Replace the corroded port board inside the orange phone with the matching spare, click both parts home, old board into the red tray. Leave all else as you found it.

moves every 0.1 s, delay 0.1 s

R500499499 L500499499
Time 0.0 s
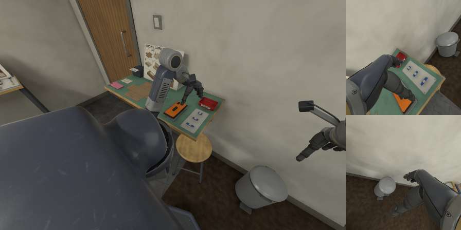C544 R617591300500600500586500550096t515488623i521606624m504606625r487607622l472604602e591594230 L525587368500600500413500450096t515512623i521394624m504394625r487393622l472396602e470603340

B501503503
B503512510
B506523521
B509535531
B511544539
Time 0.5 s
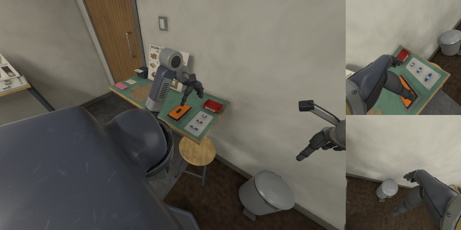C544 R617591300500600500586500550096t515488623i521606624m504606625r487607622l472604602e591594229 L525587368499600500413500450096t515512623i521394624m504394625r487393622l472396602e471603341

R497500502 B512551544
B513556549
B513558551
L498499498 B513558552
B513556550
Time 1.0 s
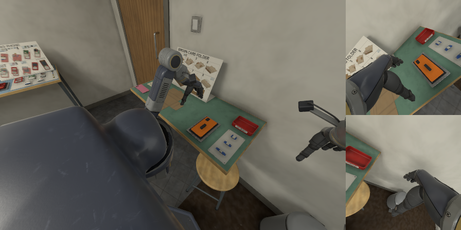C544 R617591300500600500586500550096t515488623i521606624m504606625r487607622l472604602e590594231 L525587368500600500413499450096t515512623i521394624m504394625r487393622l472396602e469603340

B512551545
B510544538
B508535531
B506524522
B504512512
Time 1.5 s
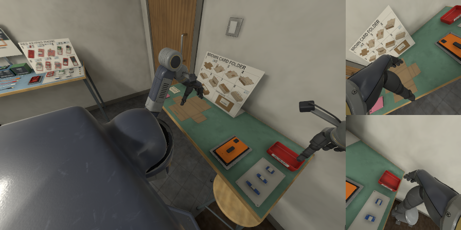C544 R617591299500600499586500550096t515488623i521606624m504606625r487607622l472604602e592594227 L525588367500600499413500450096t515512623i521394624m504394625r487393622l472396602e472603338

hold
hold
hold
hold
hold
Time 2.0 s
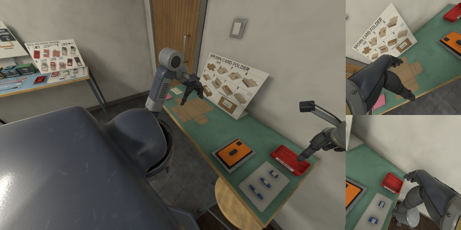C544 R617591299500600500586500550096t515488623i521606624m504606625r487607622l472604602e591594231 L525587367500600500413500450096t515512623i521394624m504394625r487393622l472396602e470603341

hold
hold
hold
Lm500501500
Li498500500m500515500r500508501l500501501
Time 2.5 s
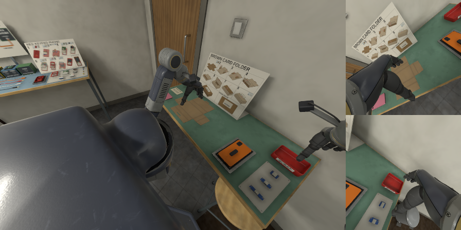C544 R617591300500600500586500550096t515488623i521606624m504606625r487607622l472604602e591594231 L525587367500600500413499450096t515512623i521394624m504394625r487393622l472396602e470603340

Li496500500m500547485r500538496l502520507
Li495500500m501554465r502562471l505552498
Lm502539454r502552451l507561471
Li498500500m502516466r503524452l505539452
Lr501504474l502512465
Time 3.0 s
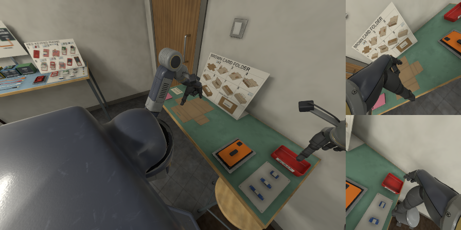C544 R617591300500600500586500550096t515488623i521606624m504606625r487607622l472604602e591594231 L525587368500600500413499450072t515512623i516396624m505454584r490459582l478458587e470603340

Ll500499484
Ll500499496
Rm500499500 Lm500500499r500500499l500499497
Ri498500500m500485500r500492501l500499501
Ri496500500m500453485r500462496l502480507
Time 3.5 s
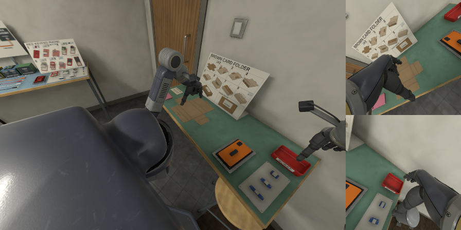C544 R617591300500600500586500550096t515488623i521606624m504605625r487606622l472604602e591594230 L525587368500600500413499450072t515512623i515394624m506456574r490460566l478461560e470603340

Ri495500500m501446465r502438471l505448498
Rm502461454r502449450l507439471
Ri498500500m502484466r503476452l505461452
Rl502488465
Rl500501484
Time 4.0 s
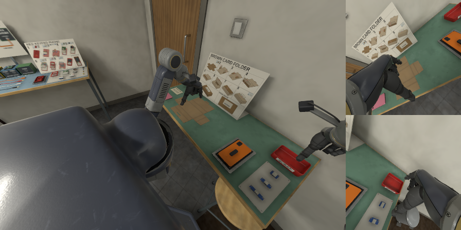C544 R617591300500600500586500550071t515488623i516604624m506545579r490540575l479538577e591594230 L525587368500600500413499450072t515512623i515394624m506456574r490460566l478461560e470603340

Rr500500498l500501496
R497500499t500508501i500492501m500500499l500501497 L502500498500502500500t500492502i500508502
R494502500501500499500t500512501i500489501 L506502497500505500500t500488502i500511502e498499500
R490505500502500497500t500513500i500487500 L511505496500508500500t500489501i500512501e496498500
R487507500502500496500t500511497i500486491 L516507495500512500500t500491498i500511494e496497501
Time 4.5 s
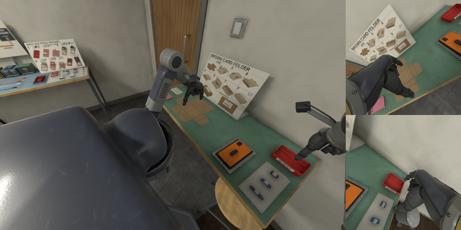C544 R615592300501600501586499550057t515498624i515595625m506544574r490540566l478539560e590595230 L527588367499600499411499455057t515503625i515404626m506456574r490460566l478461560e469603340

R483509500503500495500t500511491i500486484 L520508493500516500500t500491493i500510490e496497502
R479511501504500495500t501512484i501489485 L522509492500517499500t500489487i501512483e497496502
R476513502504500494500t500509486i501491492 L523510491501517499500t501489484i501511487e498496502
R475514502504500493500t500511491i501490497 L522511490501517499500t501488488i501510493e499496502
R474515502504500493500t500510497i501489499 L521511489500518500500t501488494i501509499e500493504
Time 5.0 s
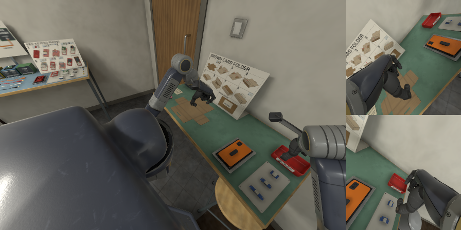C544 R605598301512599507586486550028t516516608i516574608m506544574r490540566l478539560e586603228 L539594364499600500401499484030t516485610i516424608m506456574r490460566l478461560e468601341

R473515502504500493500t502511499 L521510488500518500500t501490498i501505500e504493505
R473515502504500493500t501508500i500495500 L520510488500518499500t500498500i500504500
R474515501504500493500t501506500i500496500 L519511487500517499500t500501500
R473515501504500493500t500502500i500499500 L519511486500517500500t500501500i500501500
R473515502504500493500t500501498i501493497m500500499r500501499l501500499 L519511485500518500500
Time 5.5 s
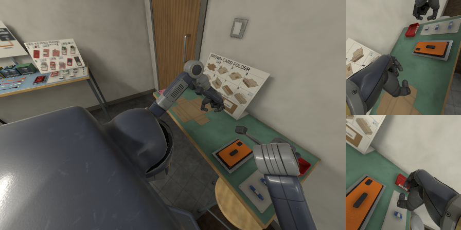C544 R591606303525596515583471548009t517530607i518564608m506544574r490540566l478539560e579612225 L550600357500600500402500518017t517477607i517432608m506456574r490460566l478461560e471599343

R473515502504500493500t500499500i500499500m500500501r500501500l501500500 L519512484500518499500t500496499i501505498m500500499r500500499l501500499
R474515502504500493500t501504498i501495498m500500499r500500499l500500499 L520513482500517499500t500497500i500501500m499500500r500499500l501500500
R474515502505500493500t501513495i502489495m500500497r500500497l500500498 L521514479500517500500t500495499i500504499m500500499r500500499l500500499
R474516502504500493500t500501500i500502501m500500501r500500501l500499500 L522516475500518500500t500500501i499497501m500500501r500500501l500501500e518501500
R473516502504500493500m500500502l500500501 L523518472500518500500e518503499
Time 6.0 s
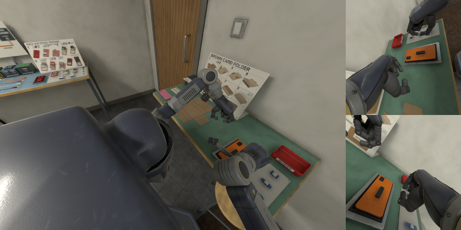C544 R577615305538590522578456545000t518538603i519554604m506543572r490540564l479539558e572619223 L562608348500600500413500550011t517472606i518435607m506457573r490460565l479461559e481600344

R474515502504500493500r500500502 L522519470500517500500l500500501e520505497
R475514502504500493500i499503501 L520519469500517499500e520505496
R477513501504500494500t500499501 L519519467501518499500
R481512501503500495500 L517518467501517500500
R485510501502500496500 L515517468500515500500
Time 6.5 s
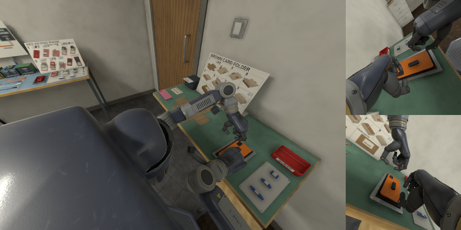C544 R564623307549582529571443541006t518532606i518563608m506543574r490540566l478539559e565622223 L573619331500600500436500577014t517474607i517432608m506457574r490460566l478461560e492602342

R488507500502500497500 L512513474500512499500
R491504500502500497500 L508509481500508500500
R495502500 L504505489500505500500
L501502495
hold
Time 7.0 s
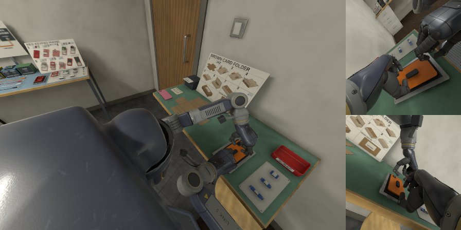C544 R559626308554579531568438539006t518532606i518563608m506543574r490540566l478539560e562623224 L578625321500600500450500587014t517474607i517432608m506457574r490460566l478461560e499604340

hold
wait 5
R499499498
L499498498
R499499498
hold
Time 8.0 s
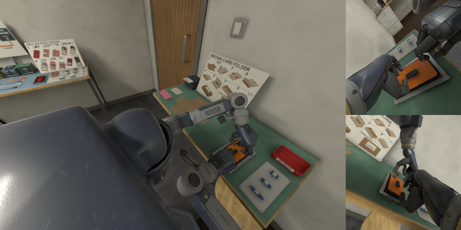C544 R559626308553579531568438539006t518532606i518563608m506543574r490540566l478539560e562623224 L578625321500600500450500586014t517474607i517432608m506457574r490460566l478461560e499604340

hold
hold
R502503500 L500506498
R503506501500499500500e504500498 L501513498
R504507501 L500514499
R504507501 L500511499
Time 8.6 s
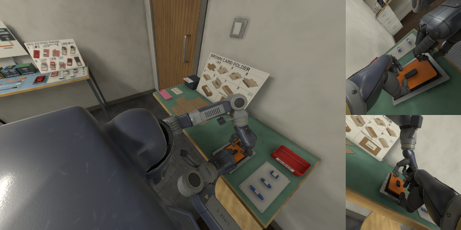C544 R559627308553579531568438540006t518532606i518563608m506543574r490540566l478539560e563623224 L578628321500600500450500586014t517474607i517432608m506457574r490460566l478461560e499606339

R502504500 L500509499
L499508499e498501500
L499504499
hold
hold
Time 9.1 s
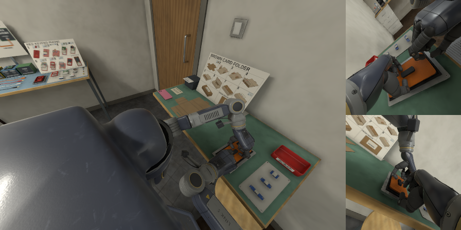C544 R561629309553579531568438540006t518532606i518563608m506543574r490540566l478539560e564624223 L578632321500600500450500586014t517474607i517432607m506457574r490460566l478461560e497607338

R501503500 Li500501501
R502506501 Lt500496500i500504501
R503506501 Lt501495500
R504504501 Li501505500
R505503502 Li500505500
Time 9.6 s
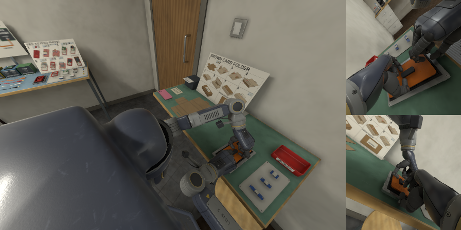C544 R561631310553579531568438540006t518532606i518563608m506543574r490540566l478539560e564624222 L579632321500600500450500586010t517471607i517434608m506457574r490460566l478461560e497607338

R505502502 Lt500499500i501505500
R506502502 L500500499t500499500i501505501
R508503503 Lt500498500i500499500
R509504503 Li500499500
R511505504t501499501 Lt501491495i502510495m500500498r500500498l501500498
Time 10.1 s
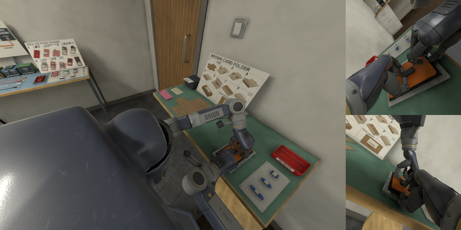C544 R563631311553579531568439540006t517532606i518563608m506543574r490540566l478539560e564624222 L579632321500600500450500586005t518468607i518440608m506457574r490460566l478461560e498607339

Lt502482489i504519489m500500497r500500497l501500497
Lt503476484i505524483m500500497r500500497
Lm500500497r500500497l501500497
Rt502500502 Lt504475483i506525482m500500497r500500497
L501499500m500500497r500500497l500500498
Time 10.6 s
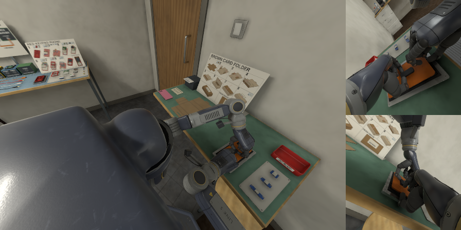C544 R564631312552580531568439541007t517531606i518563608m506543574r490540566l478539560e565624223 L579632321500600500450500586003t517466606i518440608m506456571r490460563l479461557e499607339

L502497501m500500497r500500497l500500498
L502495501
Rt503500502 L503494501i506525480m500500497r500499497l500499498
L503492501
L503495501m500500497l500499498
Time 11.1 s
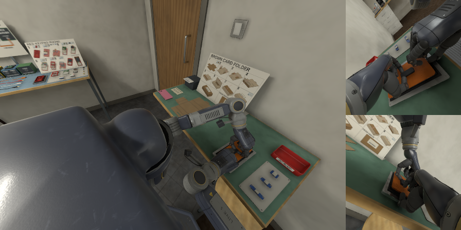C544 R564631312552579532568439541007t517531606i518563608m506543574r490540566l478539560e565624223 L579631321500600500450500586003t517466607i518440609m506456566r490460559l479460553e499606339

Rt502501501 L501498500m500499498r499499499
R506507501
R503505499 L501500500
R498502496 Lm500499499r500499499l500499499
R492499493 L503496501
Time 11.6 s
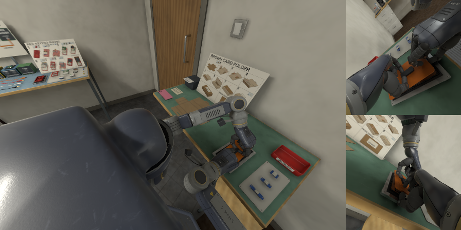C544 R564631312552580531568440541007t518531606i518563608m506543574r490540566l478539560e565624223 L579629321500600500450500586003t519466607i518440609m506456563r490459557l478459552e499606340

R487495491 L504492501
R486492490t499499500 L504492501
R487493492 L505493502
R493496495t498500499 L504496501
Rt499500499
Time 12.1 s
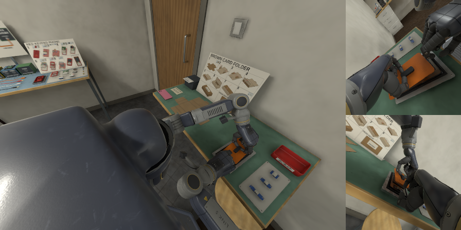C544 R558629308553579531568439540007t519531607i518563608m506543574r490540566l478539560e562624223 L581626322500600500450500586004t519466607i518440609m506455562r490458556l478458551e501603340

hold
hold
hold
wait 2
R500499499499497501500t500498500i500502500 L495500506t501479486i505523483r500499499
R500499499497494502500e507500494 L489500514t501483489i504519486
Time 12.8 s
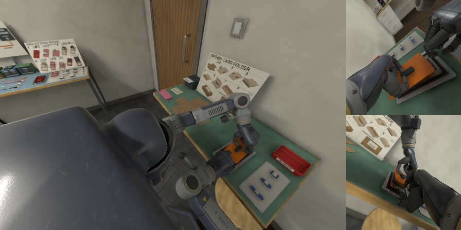C544 R558628307553579531568439541007t518531606i518563608m506543574r490540566l478539560e562624223 L582626323500600500450500586004t518466607i518440609m506455562r490458556l478458551e501603340

R501499499496490502500 L481499523t500487492i503515489m500500499r500499499l500499499
R501497499495486503500 L476499530t500491494i502512492
R500497498494485504500 L472500535t500493496i501510494e481496506
R501497499493484503500 L471500536t500494497i501508495m500500501l500500501e481493507
R502497500493483503500 L473504534500500501500t500495498
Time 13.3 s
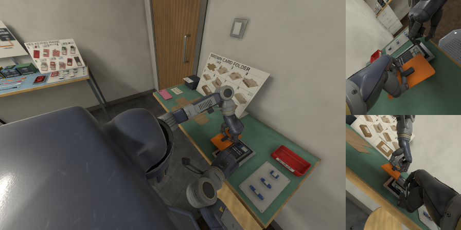C544 R558628307541585534559447561009t518530606i518565608m506543574r490540566l478539560e566626216 L570627339500600500450500586004t518467607i518441608m506455562r490457555l478458550e493603342

R502497500493483504500 L477509529t500496498i501507496r500500501
R503498499493483504500e514497488 L487514516i501506496
R503498500493484504500 L496516504t500497499
R503497501494484504500 L499514499i501505497
R503497501494483503500 L499510499t500498499i500504498
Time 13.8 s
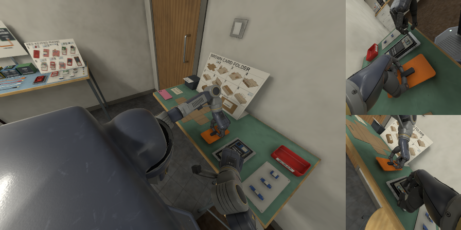C544 R558627308524592532539461584009t518530606i518565608m506543574r490540566l478539560e573625209 L562634349500600500450500586005t518467607i519441608m506455563r490457556l478458551e487603342

R504498501494483501500 L500505499t500499499i500501499
R503499501494483499500 Lt500501500i500499500
R503498502494483499500 Lt500502500i500498500
R504498502494483499500 Lt500504501i500497500
R504499502494482498500e521482501 Lt500505500i500496500
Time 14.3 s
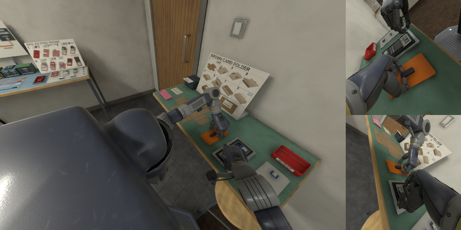C544 R560627309515595527512471595009t518530606i518565608m506543574r490540566l478539560e582620207 L562636349500600500450500586007t518469607i519439608m506455563r490457556l478458551e487604341

R504499503495482498500e520481503 Li499494500m500501505r500502503l501502502
R504499503495483498500e517481504 Lm500502507r500503504l501503504
R504499503494483498500 Li499497500m500502507r500500505l500501503
R504499503494483499500 L499499499m500500506r500501504l500501502
R505499503495483499500 Lm500500504r500500502l500500502
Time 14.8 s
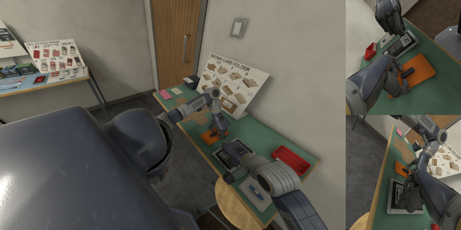C544 R562627311511597520478482596009t518530606i518565608m506543574r490540566l478539560e592609209 L562636349500600500450500586014t518474607i518432608m506457569r490459560l478460554e487604341

R505499503495484498500 Lm500500503r500500502
R504499503495485498500 Lr500500502l501500502
R502499502497489499500
R501499501498493500500 Lr500500502l500500502
Lr500500502l500500502
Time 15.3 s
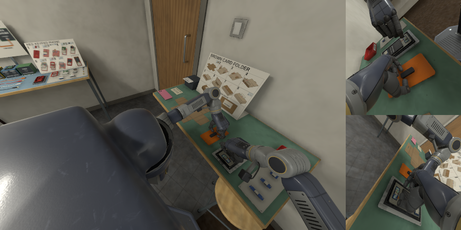C544 R564626313508599514451492587009t518530606i518565608m506543574r490540566l478539560e596602214 L561636349500600500450500586014t518474607i517432608m506457574r490459564l479460557e487604341

R500499499500499500500
hold
hold
Ll501501501
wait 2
L500491498
L500482497t500496500i500504500
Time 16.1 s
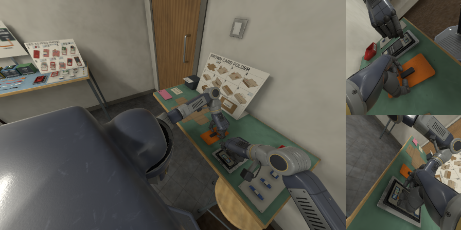C544 R565626313508599513449493586009t518530606i518565608m506543574r490540566l478539560e596601215 L561635349499600500450500586014t518474607i517432608m506457574r490459566l479461560e487604341

L504480493496500501500t500495500i500505500
L509483487492500503500i501505500
L514490481488499504500i501505500e517494503
L517497476486499505500t500499500i501505500
L518500470488499504500t500498500i500505500
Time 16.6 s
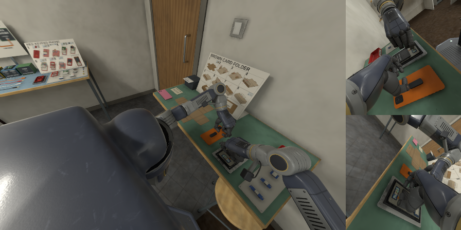C544 R565626313508599513449493586009t518530606i518565608m506543574r490540566l478539560e596601215 L565627344496599489449508586006t518469607i518438608m506457574r490459566l479461560e492601343

L519500464491499503500t500497500i500505500
L520500461t500496500i501505500
R500501498 L518501460i501505500e511507492
R500507497 L512507468t500497499i501505499e505507493
R500513496500500499500 L505512478t500497499
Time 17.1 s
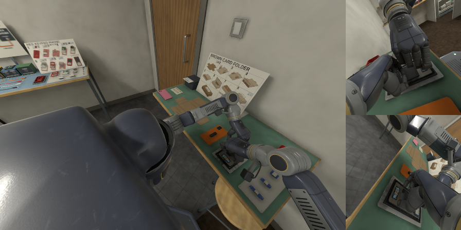C544 R564626313508599513449493586009t518530606i518565608m506543574r490540566l478539560e596601214 L576628325491596475448517584000t518465607i519446608m506457574r490459566l479461560e500605339

R500514496 L501512488t500497500i500502500
R500512497 L499509495t500497500
R500509498 L499508499t500496500
R500507498 L499509499t500496500
R500504499
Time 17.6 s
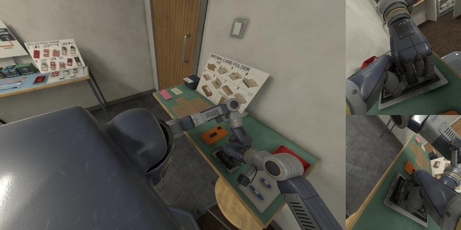C544 R565633312509599513449493586009t518530606i518565608m506543574r490540566l478539560e595605212 L577633319492597475447517583000t518460605i519448608m506457574r490459566l479461560e500608337

L500508498t500500501
Li501503498m500500499r500500499l500499499
Lt500499499i501505497m500500497r500500497l500500497
Rt500499502
Lm500500497r500500497l501500497
R500501499t500503501i500496500 Lm500500497r500500497l501499497
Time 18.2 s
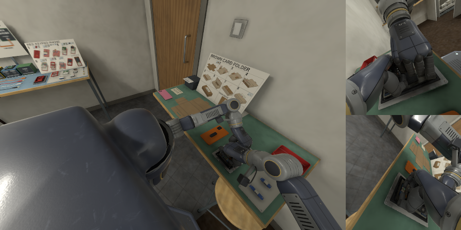C544 R565634312509599513449493586009t517530605i518565608m506543574r490540566l478539560e595605212 L578633319492597476447516583000t518460604i520449607m506457571r490459563l479461557e500608337

Rt500504501i500495500 Lm500500497
Ri500495500 Lm500500497r500500497l500500498
Ri500500499 Lm500500497l500499498
Rt500502500i500501500 Lm500500497r499499498
Rt500502500 Lm500499498l500499499
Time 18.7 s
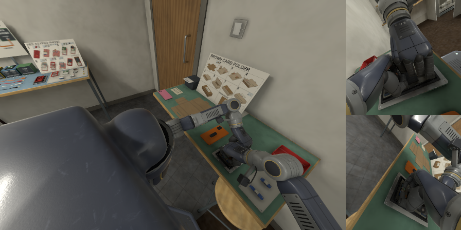C544 R565634312509599513449493586004t517534606i518561608m506543574r490540566l478539560e595605212 L578633319492597476447516584000t518460604i520449607m506457567r491460560l479460554e500608337

Rt500502500 Lt500498501r500499499
Rt500502500 Lr500499499
Rt500502500
Li500503498
hold
Rt501501499i501496499m500500499r500500499 Lt499499500
Rm500500498r500500498l501500498 Li501503499
Rm500500497r500500497
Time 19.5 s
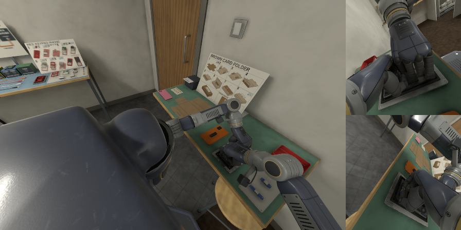C544 R565634312509599513449493586001t517537606i518562608m507543574r490540566l478539559e595605212 L578633319492597476447516583000t518460604i519449607m506456565r490458558l479459553e500608337

Rm500500497l500500498
Rt500503499i500496499r500501498l500500498
Ri500496498m500500498r500501498
R500500499t501504498i501495498m500500498 Li500502499
R500499499t501505498r500500498l500501499
Ri501494497m500500499l500501499
R500498499t501506497i501493497m500500499l500501499 Lt499500501
R500497499m500500498r499501499l500500499
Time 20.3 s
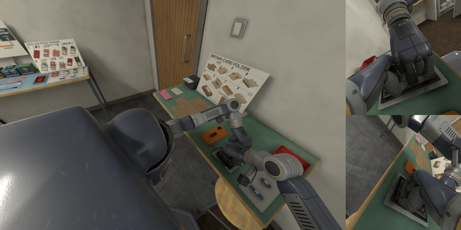C544 R565634312509599513449493586001t518536606i519561608m507544569r490541561l479540556e595605212 L578633319492597476447516584000t518460604i520449607m506456565r490458558l479459553e500608337

Rt501507496i501492496r499501499
R500497499t501508495i501491495r500501498l500500499
R500498499t501509495m500501498l500501498
R500498500t500506497i501494497m500501497r500501497
R500498500l501501498
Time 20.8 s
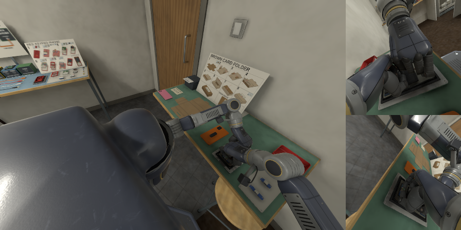C544 R565633312509599513449493586001t518536606i518561608m507544566r490542559l478541554e595604212 L577633319492597476447516584000t518460604i520449607m506456565r490458558l479459553e500608337

R500498499m500501498
R500498499r500500499l500500499 Lt499500500
R500498499
R500497499
R500493500
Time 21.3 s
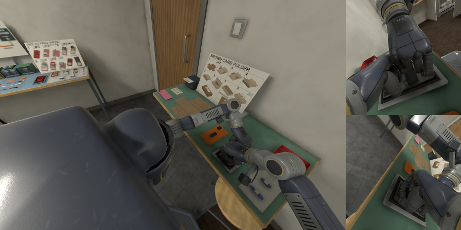C544 R565632312509599513449493586002t517536606i518561608m507545563r490543556l478541551e595604213 L577633319492597476447516584000t518460603i520449607m506456565r490458558l479459553e500608337

R500491500 Lt500502502i499500500
R500494499 Li499500500m500500501r500500501
Lt499500501i500502499l500500501
hold
Lt500499501i501503499r500500499l500500499
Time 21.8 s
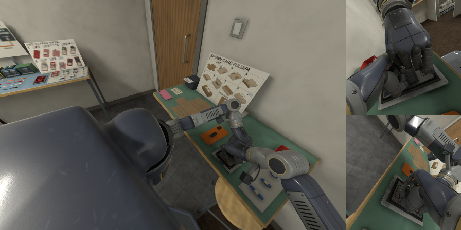C544 R565629312509599513449493586002t517536606i518561608m507545563r490543556l478541551e596603213 L578633319492597476447516584000t518460603i519448607m506456565r490458558l479459553e500608337

Lm500500499
hold
R500500500 Lt499499501r500499499
Li500503499
R500500500 Lt499498501i500504499
hold
Li500504498
hold
R502499495t501504498i501495498m500500499 L500502500
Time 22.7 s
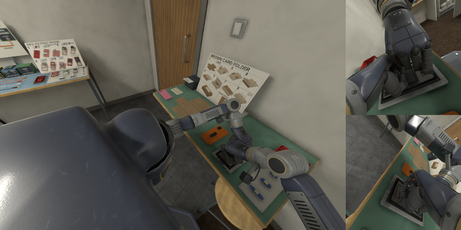C544 R565629312509599513449493586002t517536606i518561608m507545563r490543556l478541551e596603214 L578633319492597476447516583000t518460604i519449608m506456565r490457557l478459552e500608337

R506498486t501503498i501496498e505500488 L500493501
R512497475t501502499i501497499m500499501 L497486511t500499500i501502498m500500501r500500501l500500501
R517494464m500499502r500500501l501500501 L490483525t500505501i499494500m500500504r500501504l500500503
R521494458t500502499i500498499m500499503r500500502 L481488535502500499500t499511501i498486500l501502504
R527494457t500503499r500499502l501499502e503505460 L475496539508501497500t500512502i498485500m500500508r500502506l501502505e482490510
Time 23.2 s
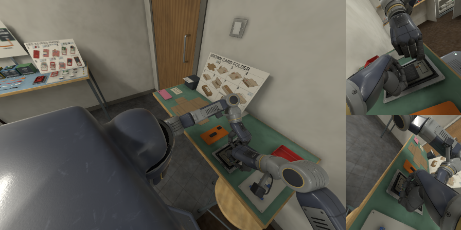C544 R570627302509599513449493586002t518536606i519560608m507545564r490543557l478541552e597605203 L575628325491597475447517583000t518461605i519447607m506456566r490458559l478459553e499605339

R536495469499500500500 L473500538512501496500t500509502l500501504e477492509
R545497488498500499500t500503498i500497498 L473501534514501495500t500504500e476496506
R550498504498500498500i500498499 L478501528513501496500r500500502l500500502
R550499515t500502499m500500501 L484501520509501497500
R549499520499501498500r500500501l500500501 L491500510505501498500
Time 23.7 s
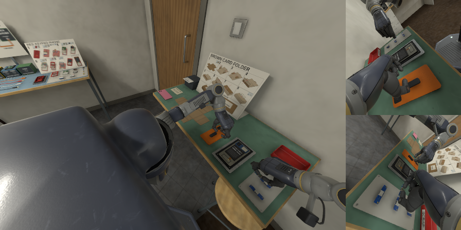C544 R589625290510599512449495586002t518535606i518560608m507544566r490542559l479540553e600603192 L563628344498600493449505586014t517473607i517433607m506456574r490460565l478461558e488602343

R549499520499501498500m500500502 L496500503
R549499520499500498500t500503499m500500501e507477526 L499499499501500500500
R548499520499500498500e506474529
R547499519499501498500i501497498m500500499r500500499l500500499
R543499518500501498500t501504498m500500498 L499500499
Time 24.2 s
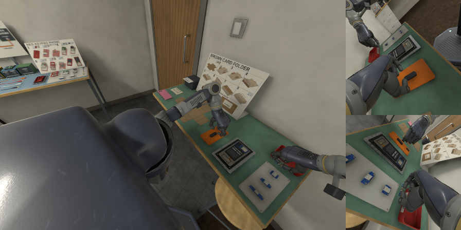C544 R619625302513599509449498586001t517536606i518561608m507544567r490542560l478540554e604591206 L560628348501600500450500587014t517473606i517432607m506456574r490460566l478461560e485603343

R535499514500500498500r500501498l500501498
R524499509500500498500i500497499m500500498
R513499505
R505500501t500503498
R501500498t500502499i500498500m500500501r500500501l501499501
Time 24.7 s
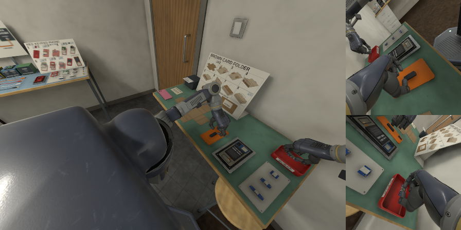C544 R636625309514599509450500586001t518536606i518561608m507544565r490542558l478541552e602581220 L560628348501600500450500587014t517473606i517432607m506456574r490460566l478461560e485603342

Rm500500502r500499502
Ri500498499m500500503l501499502
hold
hold
hold
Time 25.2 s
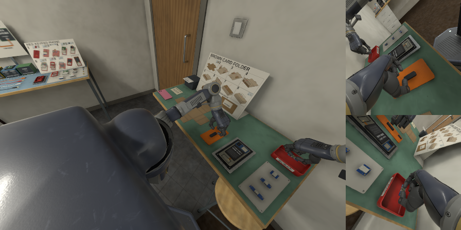C544 R636625310515598509450500586001t517536606i518561608m507544567r490541560l479540554e602581221 L560628348501600500450500587014t517473606i517432607m506456574r490460566l479461560e485603342

hold
R498499498
hold
hold
R500499498
hold
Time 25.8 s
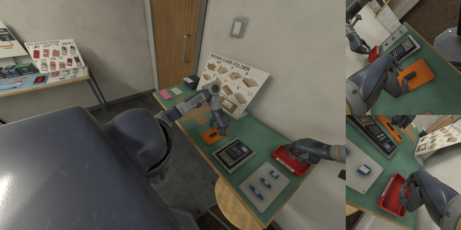C544 R636625309515598509450500587001t517536606i518561608m507544568r490541560l479540554e602581220 L560628348501600500450500587014t517473606i517432607m506456574r490460566l478461560e485603342

R499500498
R500508498
R501515498
R501518498
R500518498
R499515498
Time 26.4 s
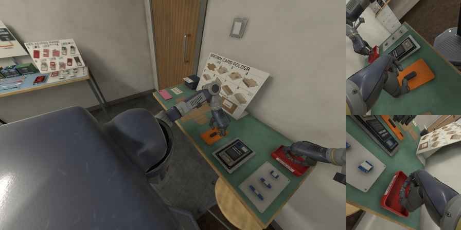C544 R637630309515598509450500587001t517536606i518561608m507544568r490541560l479540554e601583221 L560628348501600500450500587014t517473606i517432607m506456574r490460566l478461560e485603342

R498510499r500500501
R499504499t500501500i500499500r500500501
Rt500499500i500501500r500500499
Rt500498500i500503500r500500499
Rt500496500i500504500
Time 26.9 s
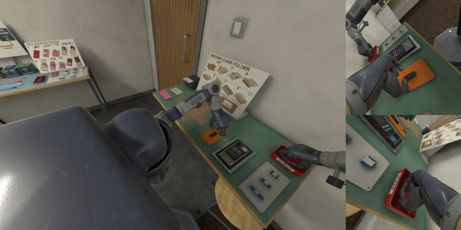C544 R637635309515598509450500587002t517535606i518561608m507544568r490541560l479540554e601585221 L560628348501600500450500587014t517473606i517432607m506456574r490460566l478461560e485603342

Rt500496500m500500502r500500502l500500502
Rt500497500m500499504l500499502
Rt500498500m500500505l500499503
Rr499500502
Rm500500502l500500502
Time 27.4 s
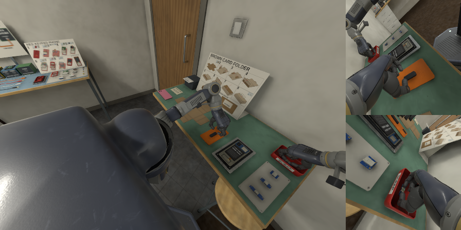C544 R637635309515598509450500587008t517531606i518565608m507543571r490541562l479539557e601585221 L560628348501600500450500587014t517473606i517432607m506456574r490460566l478461560e485603342

Rm500500502r500500502l500500502
Rr500500502
hold
R499498498r500499501
R499491498r500499501
R498483498t500499500
R495474496r500500501e507490493
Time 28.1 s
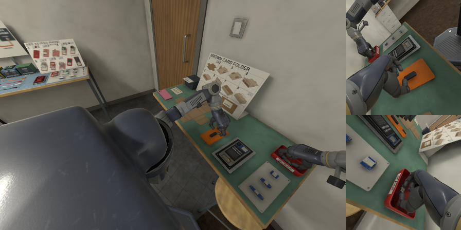C544 R637634309515598509450500586009t517530606i518565608m507544574r490541565l478539559e601585221 L560628348501600500450500587014t517473606i517432607m506456574r490460566l478461560e485603342

R489471493499500501500t500499500e508491489
R476482485498500503500
R464495479498500504500
R459502476497500505500
R458503476497500505500
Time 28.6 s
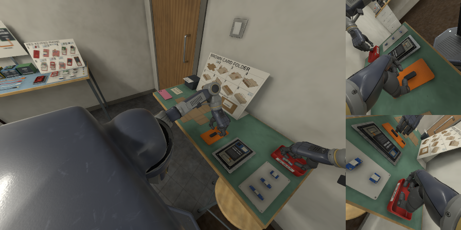C544 R627624303512599507450500587010t517529606i518565608m507544574r490540566l478539559e604587211 L560629348501600500450500587014t517473606i517432607m506456574r490460566l478461560e485603342

R458503476497500505500e498517475
R460502476498500505500e498515477
R463502479498500505500e496514481
R468502482498500504500
R477501486498500503500
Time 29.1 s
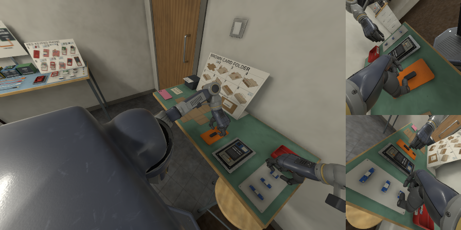C544 R606626292504600503450500587010t517529606i518565608m507544574r490540566l478539559e603597197 L560628348501600500450500587014t517473606i517432607m506456574r490460566l479461560e485603343

R485501491
R493501495499500501500
hold
R499499499
hold
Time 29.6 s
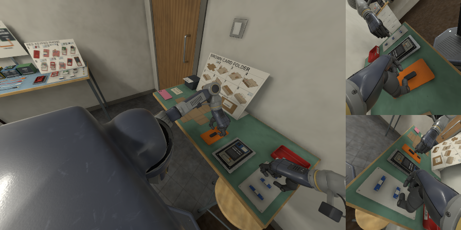C544 R597627287501600500450501587010t517529606i518565608m507544574r490540566l478539559e602600194 L560629348501600500450500587014t517473606i517432607m506456574r490460566l478461560e485603343

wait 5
R500500499
hold
hold
hold
R500507499
R499513498500499501500
R499514498
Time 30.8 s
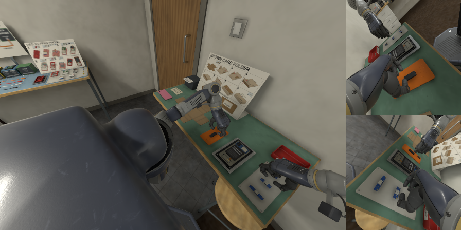C544 R597628287501600500450500587010t517529606i518565608m507544574r490540566l478539559e602600194 L560629348501600500450500587014t517473606i517432607m506456574r490460566l478461560e485603343

R499512498
R499511499
R499508499
R500504499
Ri499501500
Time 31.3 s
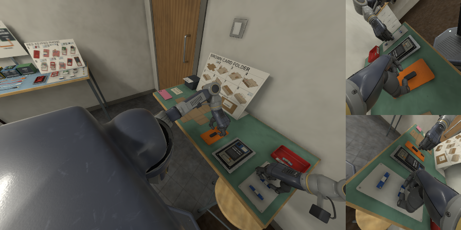C544 R597634287500600500449500586010t517529606i518565608m507544574r490541566l478539559e599604193 L560629348501600500450500587014t517473606i517432607m506456574r490460566l478461560e485603343

hold
Rt500504500i500497501
Rt500505500i500496501 L500499499
hold
Rt500498500i500495500
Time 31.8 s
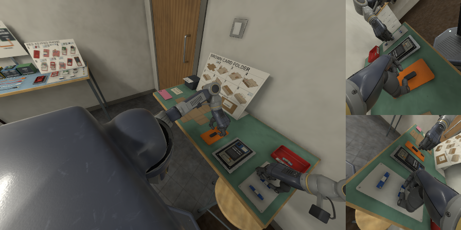C544 R597634287500600500449500586006t517532606i518563607m507544574r490540566l478539559e600604193 L560629348501600500450500587014t517473606i517432607m506456574r490460566l478461560e486603343

hold
Ri500495500
Ri500496501
Ri500496501
R499502498500500500500i500496500
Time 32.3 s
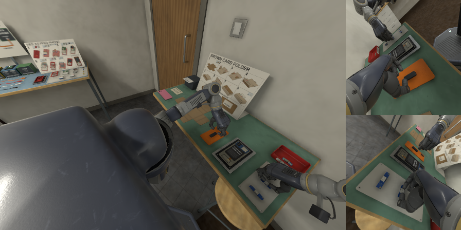C544 R597634287500600500449500586005t517530606i519556607m507544574r490540566l478539559e600604193 L560629348501600500450500587014t517473606i517432607m506456574r490460566l478461560e486603343

Rt500501500i500500499
R500502498t500504499i500498499m500500498r500500499l501500499
Rm500500497r500500497l501500497
Rm500500497
Rm500500497r500500497l500500497
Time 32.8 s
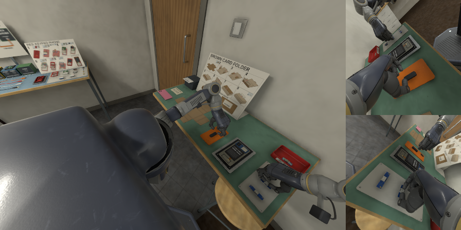C544 R597634287499600500450499586004t517531607i519556608m507544573r490540565l479539558e599604193 L560628348501600500450500587014t517473606i517432607m506456574r490460566l479461560e486603343

Rm500500497r500500497
hold
Rm500500497r500501498l500501498
R499501499
R499497499
R499492500
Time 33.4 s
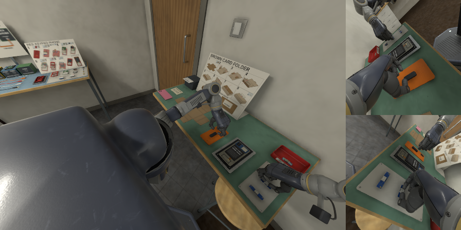C544 R597634287499600500450500586003t517531607i519556608m507544567r490541560l478540554e599604193 L560629348501600500450500587014t517473606i517432607m506456574r490460566l478461560e486603343

R497484502e506491503
R492480504e507489506
R480486514e503492514
R469494524e499496523
R462499529e496497528
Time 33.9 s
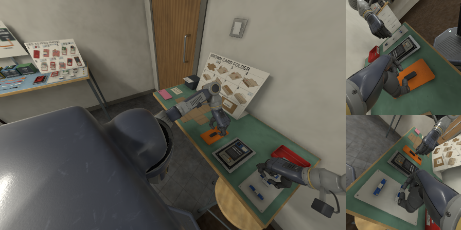C544 R594628289500600500450500586003t517532607i518556609m507544567r490541560l478540554e601600197 L560628348501600500450500587014t517473606i517432607m506456574r490460566l478461560e485602343

R460500530e495497530
R460499530e494496531
R462499529e492495531
R468501524e491496526
R475504518e492499519
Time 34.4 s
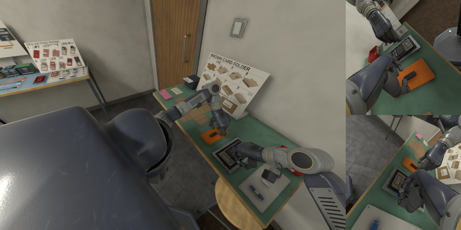C544 R571627307500600499449500586003t517532607i518556609m507544567r490541560l478540554e599597213 L560628348501600500450500587014t517473606i517432607m506456574r490460566l478461560e485603342

R486508510
R495511503
R499508499
hold
hold
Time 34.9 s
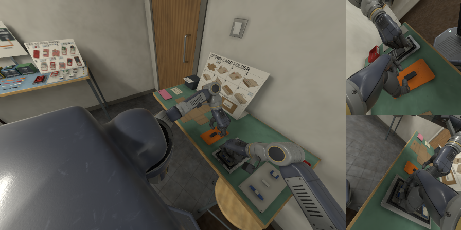C544 R564631313500600500449500586003t517532607i518556609m507544567r490541560l478540554e596598218 L560628348501600500450500587014t517473606i517432607m506456574r490460566l479461560e485603342

hold
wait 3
R500501499
R500504500
R499505499i501496497m500500499r500501499l500501500
R499503499
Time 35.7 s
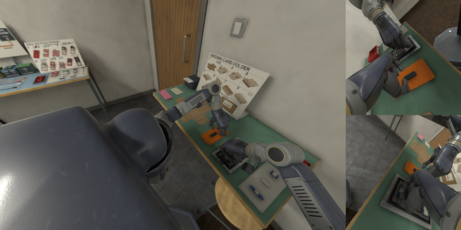C544 R565632313500600500450500586003t517532607i518556609m507544567r490541560l478540554e596599218 L560628348501600500450500587014t517473606i517432607m506456574r490460566l478461560e485603342

Rt500502499i501495498
hold
hold
R500502498
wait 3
R500500498500502500500
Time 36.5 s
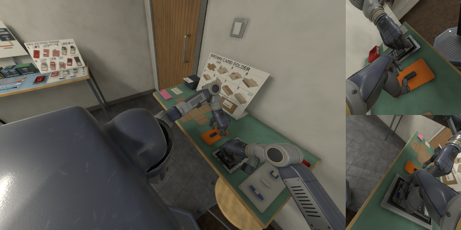C544 R565633313500600500450500586003t517532607i519556609m507544566r490542559l478541554e595599218 L560628348501600500450500587014t517473606i517432607m506456574r490460566l479461560e486603343

R500499498500504500500
R500499499500505500500
R500499499500504500500
R500499498500503500500
R500500498500503500500
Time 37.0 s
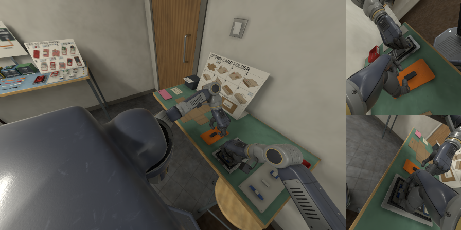C544 R565633313500600500455500589003t517532607i519556609m507544566r490542559l478541554e595600217 L560628348501600500450500587014t517473606i517432607m506456574r490460566l478461560e485603342

hold
hold
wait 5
R499500499
R499501499501499500500
R499503499
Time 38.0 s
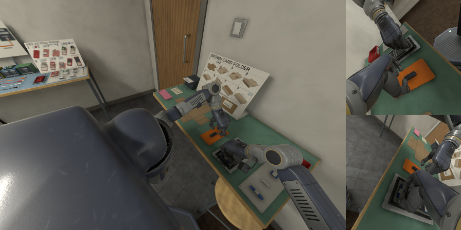C544 R565633313500600500457500590003t518532607i519556609m507544566r490542559l478541554e595600217 L560628348501600500450500587014t517473606i517432607m506456574r490460566l478461560e486603342

R500506499
R500509499
R499511499
hold
R499509499
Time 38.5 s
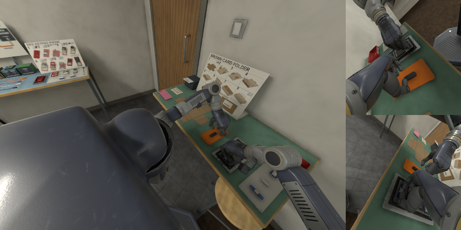C544 R565634314499600502457498590003t518532606i519557608m507544566r490542559l478541554e595601217 L560628349501600500450500587014t517473606i517432607m506456574r490460566l478461560e486603343

R499506499
R499502499
R499499499
R499497499
R499497499
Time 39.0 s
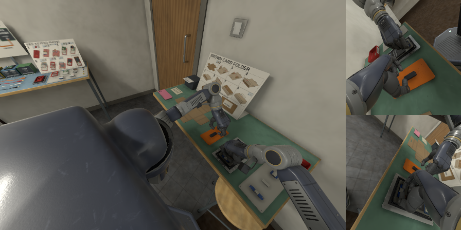C544 R565633313499600500457499590003t518532607i519557609m507544566r490542559l478541554e595600217 L560628348501600500450500587014t517473606i517432607m506456574r490460566l479461560e486603343

R499497499500500500500
hold
Rt500503498
hold
hold
R500499499
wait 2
R500500499 L501505499
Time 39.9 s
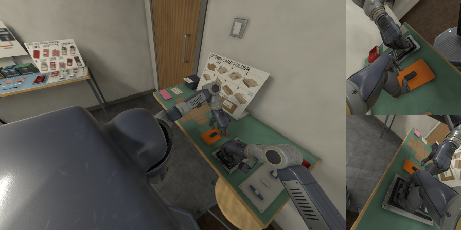C544 R565633313499600500457500590002t518532607i519556609m507544566r490542559l478541554e595600217 L560628348501600500450500587014t517473606i517432607m506456574r490460566l478461560e485603342

R500501499t500502498i501496498 L502511499500500501500
Rt500501499i500499499 L501513499
Rt500499500i500501500 L500511499
Rt500497500i500502500 L500509499
Rt500496501i500504500 L500508499
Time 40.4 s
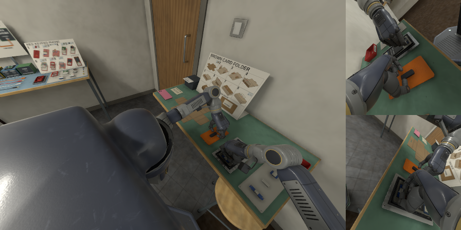C544 R565633313499600500457500590003t518532607i519557609m507544566r490542559l478541554e595600217 L561634348500600500450500587014t517473606i517432607m506456574r490460566l479461560e486604341

Rt500494501i499508500m500500501r500500501l500500501 L500505499
R499500498t500498499i499507499m500500504r500500502l501498503
Rt500501499m499500506r500500503l500499504 Lt500496500i500503501
Rm499500506l500499504 Lt500495500i500504501
Rr500500502l500500502 Li500504501
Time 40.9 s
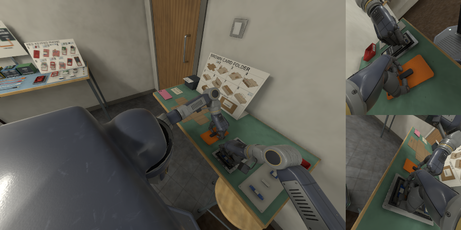C544 R565633313499600500457500590012t518528607i518565608m507544570r490542561l479539556e595601217 L561636348500600500450500587013t517472606i517433607m506456574r490460566l479461560e486605341

Rm500500502r500500502l501500501 Lt500502500i500504500
Rl501500501 Li501505501
R500499499
Rr500499501 Li500505500
Li500505500
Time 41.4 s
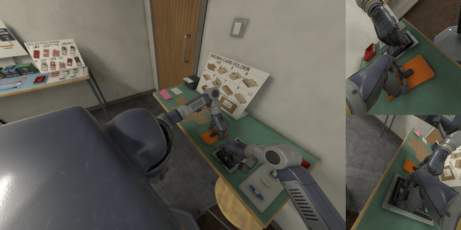C544 R565633313499600500457500590011t518529607i518566608m506544574r490542564l479539559e595600217 L561636348500600500450500587009t517472606i518439608m506456574r490460566l479461560e486605341

Rr500499501 Li500505500
Rr500499501 Li500502500
Lt500497499i500501499l500500499
Lt500496499i500501499m500500497r500500497l501500498
Li500502499l501500497
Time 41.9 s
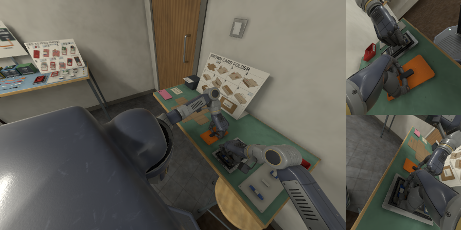C544 R565633313499600500457500590010t518529607i518566608m506544574r490540566l479539559e595600217 L561636348500600500450500587007t517471606i519443607m507456574r490460566l478461559e486605341

Lm500500497r500500497
R500498499 Lm500500497r500500497l500500497
R500490499e504492502 Lm500500497l500499498
R500481497
R502475485502503500500 Lm500500498r499499498l500499499
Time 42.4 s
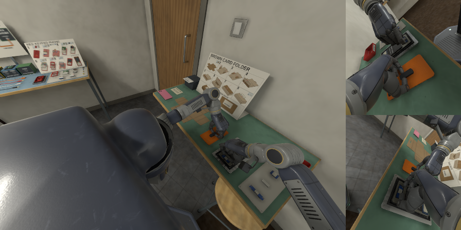C544 R565630313500600500457500590010t518529607i518566608m506544574r490540566l479539559e596599218 L561636349500600500450500587006t517470606i518443607m507456568r491460561l479461555e486605341

R505474471504507501500
R508479459506510502500
R509485451507512503500
R509488451507512503500e496520447
R508489456506510502500
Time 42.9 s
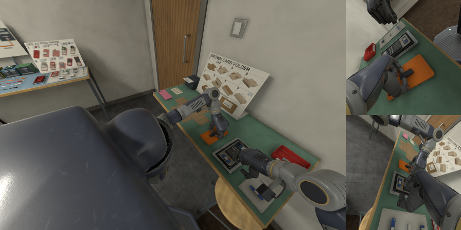C544 R568620297498600510470490595010t518529607i518566608m506544574r490540566l479539559e598604200 L561636349500600500450500587006t517470606i518443607m507456567r490459559l478460554e486605341

R505492467504508501500
R503496479502505501500
R502498490501502501500
hold
R500500499
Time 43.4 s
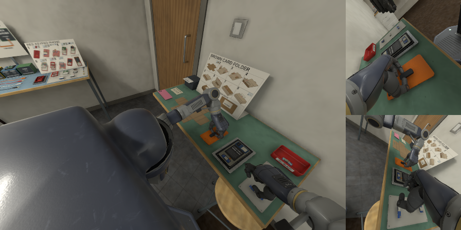C544 R571616282497598518483482597010t518529607i518566608m506544574r490540566l479539559e594611184 L561636349500600500450500587006t517470606i518443607m507456567r490459559l478460554e486605341

hold
hold
L500495499
L500489498
L501480497
L503474492e503490507
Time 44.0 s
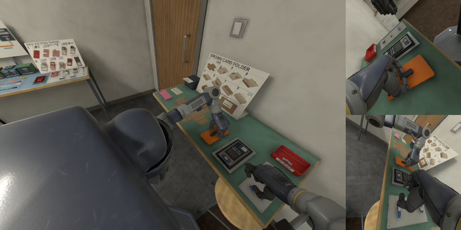C544 R571616282497598518483482597010t518529607i518566608m506544574r490540566l479539559e594611184 L561633348500600500450500586006t517470606i518442608m507456567r490459559l478460554e486605341

L512481477e507495503
L520492462e512503497
L524498454e516507494
L525499454e518507494
L522500460e517505494
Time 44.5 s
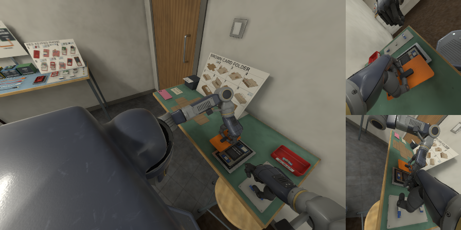C544 R571616282497598518483482597010t518529607i518566608m506544574r490540566l479539559e594611184 L569627334499600500450499587006t517470606i518442608m507456567r490459559l478460554e491604342

L517502467e514504494
L510506479e508505495
L504510490e502506496
L501507496
hold
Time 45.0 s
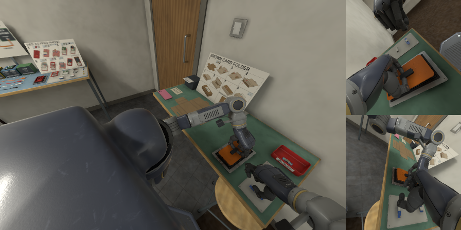C544 R571616282497598518483482597010t518529607i518566608m506544574r490540566l479539559e594610184 L577630319499600500450499587006t517470606i518442608m507456567r490459559l478460554e497606339

hold
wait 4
L500502499
L500504499500501500500
L500504499
L500504499500501500500
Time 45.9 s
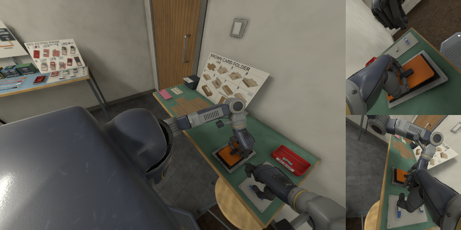C544 R571616282497598518483482597010t518529607i518566608m506544574r490540566l479539559e594610184 L577631319500600500450500587006t517470606i518442608m507456567r490459559l478460554e497607338

hold
hold
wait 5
L499504499
L499507499
L499510499
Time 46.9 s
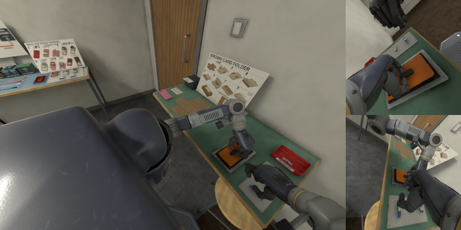C544 R571616282497598518483482597010t518529607i518566608m506544574r490540566l479539559e594611184 L577632319500600500451500587006t518470606i518443607m507456567r490459559l478460554e497608338

L499512499
L499512499
R500500500
L500508500
L500504500
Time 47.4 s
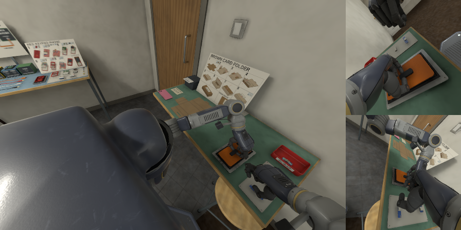C544 R571616282497598518483482597010t518529607i518566608m506544574r490540566l479539559e595611184 L578633320500600500451500587006t518470605i519442606m507456567r490459559l478460554e497608338

L499500500
L499497500
hold
L499498499
hold
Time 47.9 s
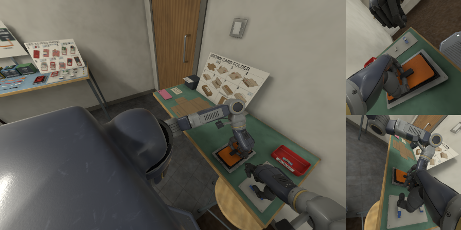C544 R571616282497598518483482597010t518529607i518566608m506544574r490540566l479539559e594610184 L577632319499600500451500587006t518470606i518442608m507456567r490459559l478460554e497608338

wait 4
L500499499
L500500499
Li500501500
Lt500501500i500499500
Lt500503500i500497500
Lt500504500i500496500
Lt499504500i499496500
Li499493500m500500503r500500502l500500502
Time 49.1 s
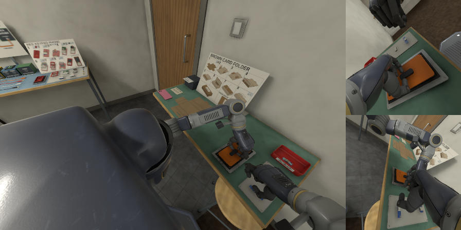C544 R571616282497598518483482597010t518529607i518566608m506544574r490540566l479539559e594611184 L577632319500600500451500587011t517473606i518439608m507456567r490459559l478460554e497608338

Lt500499500m500501505r500500503l500501504
Lt500499500m500500505r500500504
Lm500500504l501501503
L499498499i500499500r500500502
L499492499r500500502
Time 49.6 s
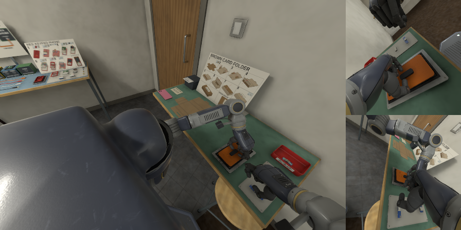C544 R571616282497598518483482597010t518529607i518566608m506544574r490540566l479539559e594610184 L577632319500600500451500587014t517474606i517433608m507456573r490459564l479461558e497608338

L499484500l500500501
L498475502
L495468505e502484510
L488468514r500501501e496483512
L481472523e491485511
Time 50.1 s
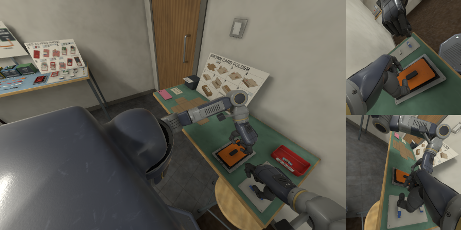C544 R571616282497598518483482597010t518529607i518566608m506544574r490540566l479539559e594611184 L576620321500600500451500587014t517474606i517432608m507456574r490459565l478461560e498603341

L480477525e489485511
L483481522e486481513
L488486515e489484510
L492491509
L496495504
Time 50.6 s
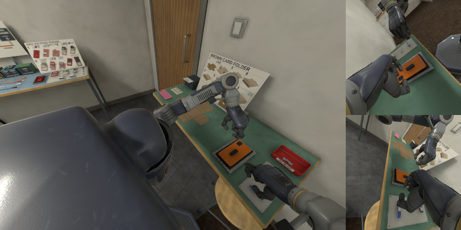C544 R571616282497598518483482597010t518529607i518566608m506544574r490540566l479539559e594610184 L568610332500600500451500587015t517474606i517432608m507456574r490460566l478461560e492594347

hold
hold
hold
hold
hold
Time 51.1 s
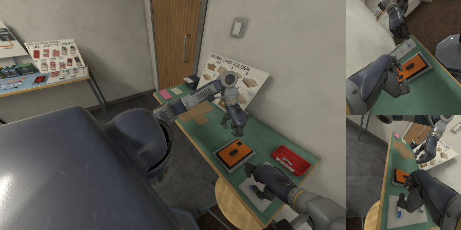C544 R571616282497598518483482597010t518529607i518566608m506544574r490540566l479539559e594611184 L567609334500600500451500587015t517474606i517432608m507456574r490460566l478461560e492594347

hold
hold
hold
hold
hold
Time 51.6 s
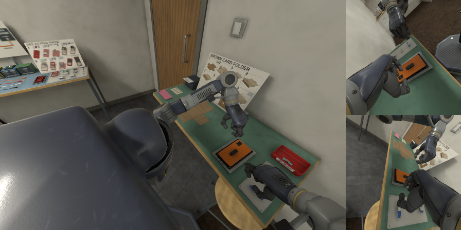C544 R571616282497598518483482597010t518529607i518566608m506544574r490540566l479539559e594611184 L567609334500600500451500587015t517474606i517432608m507456574r490460566l478461560e492594347

done
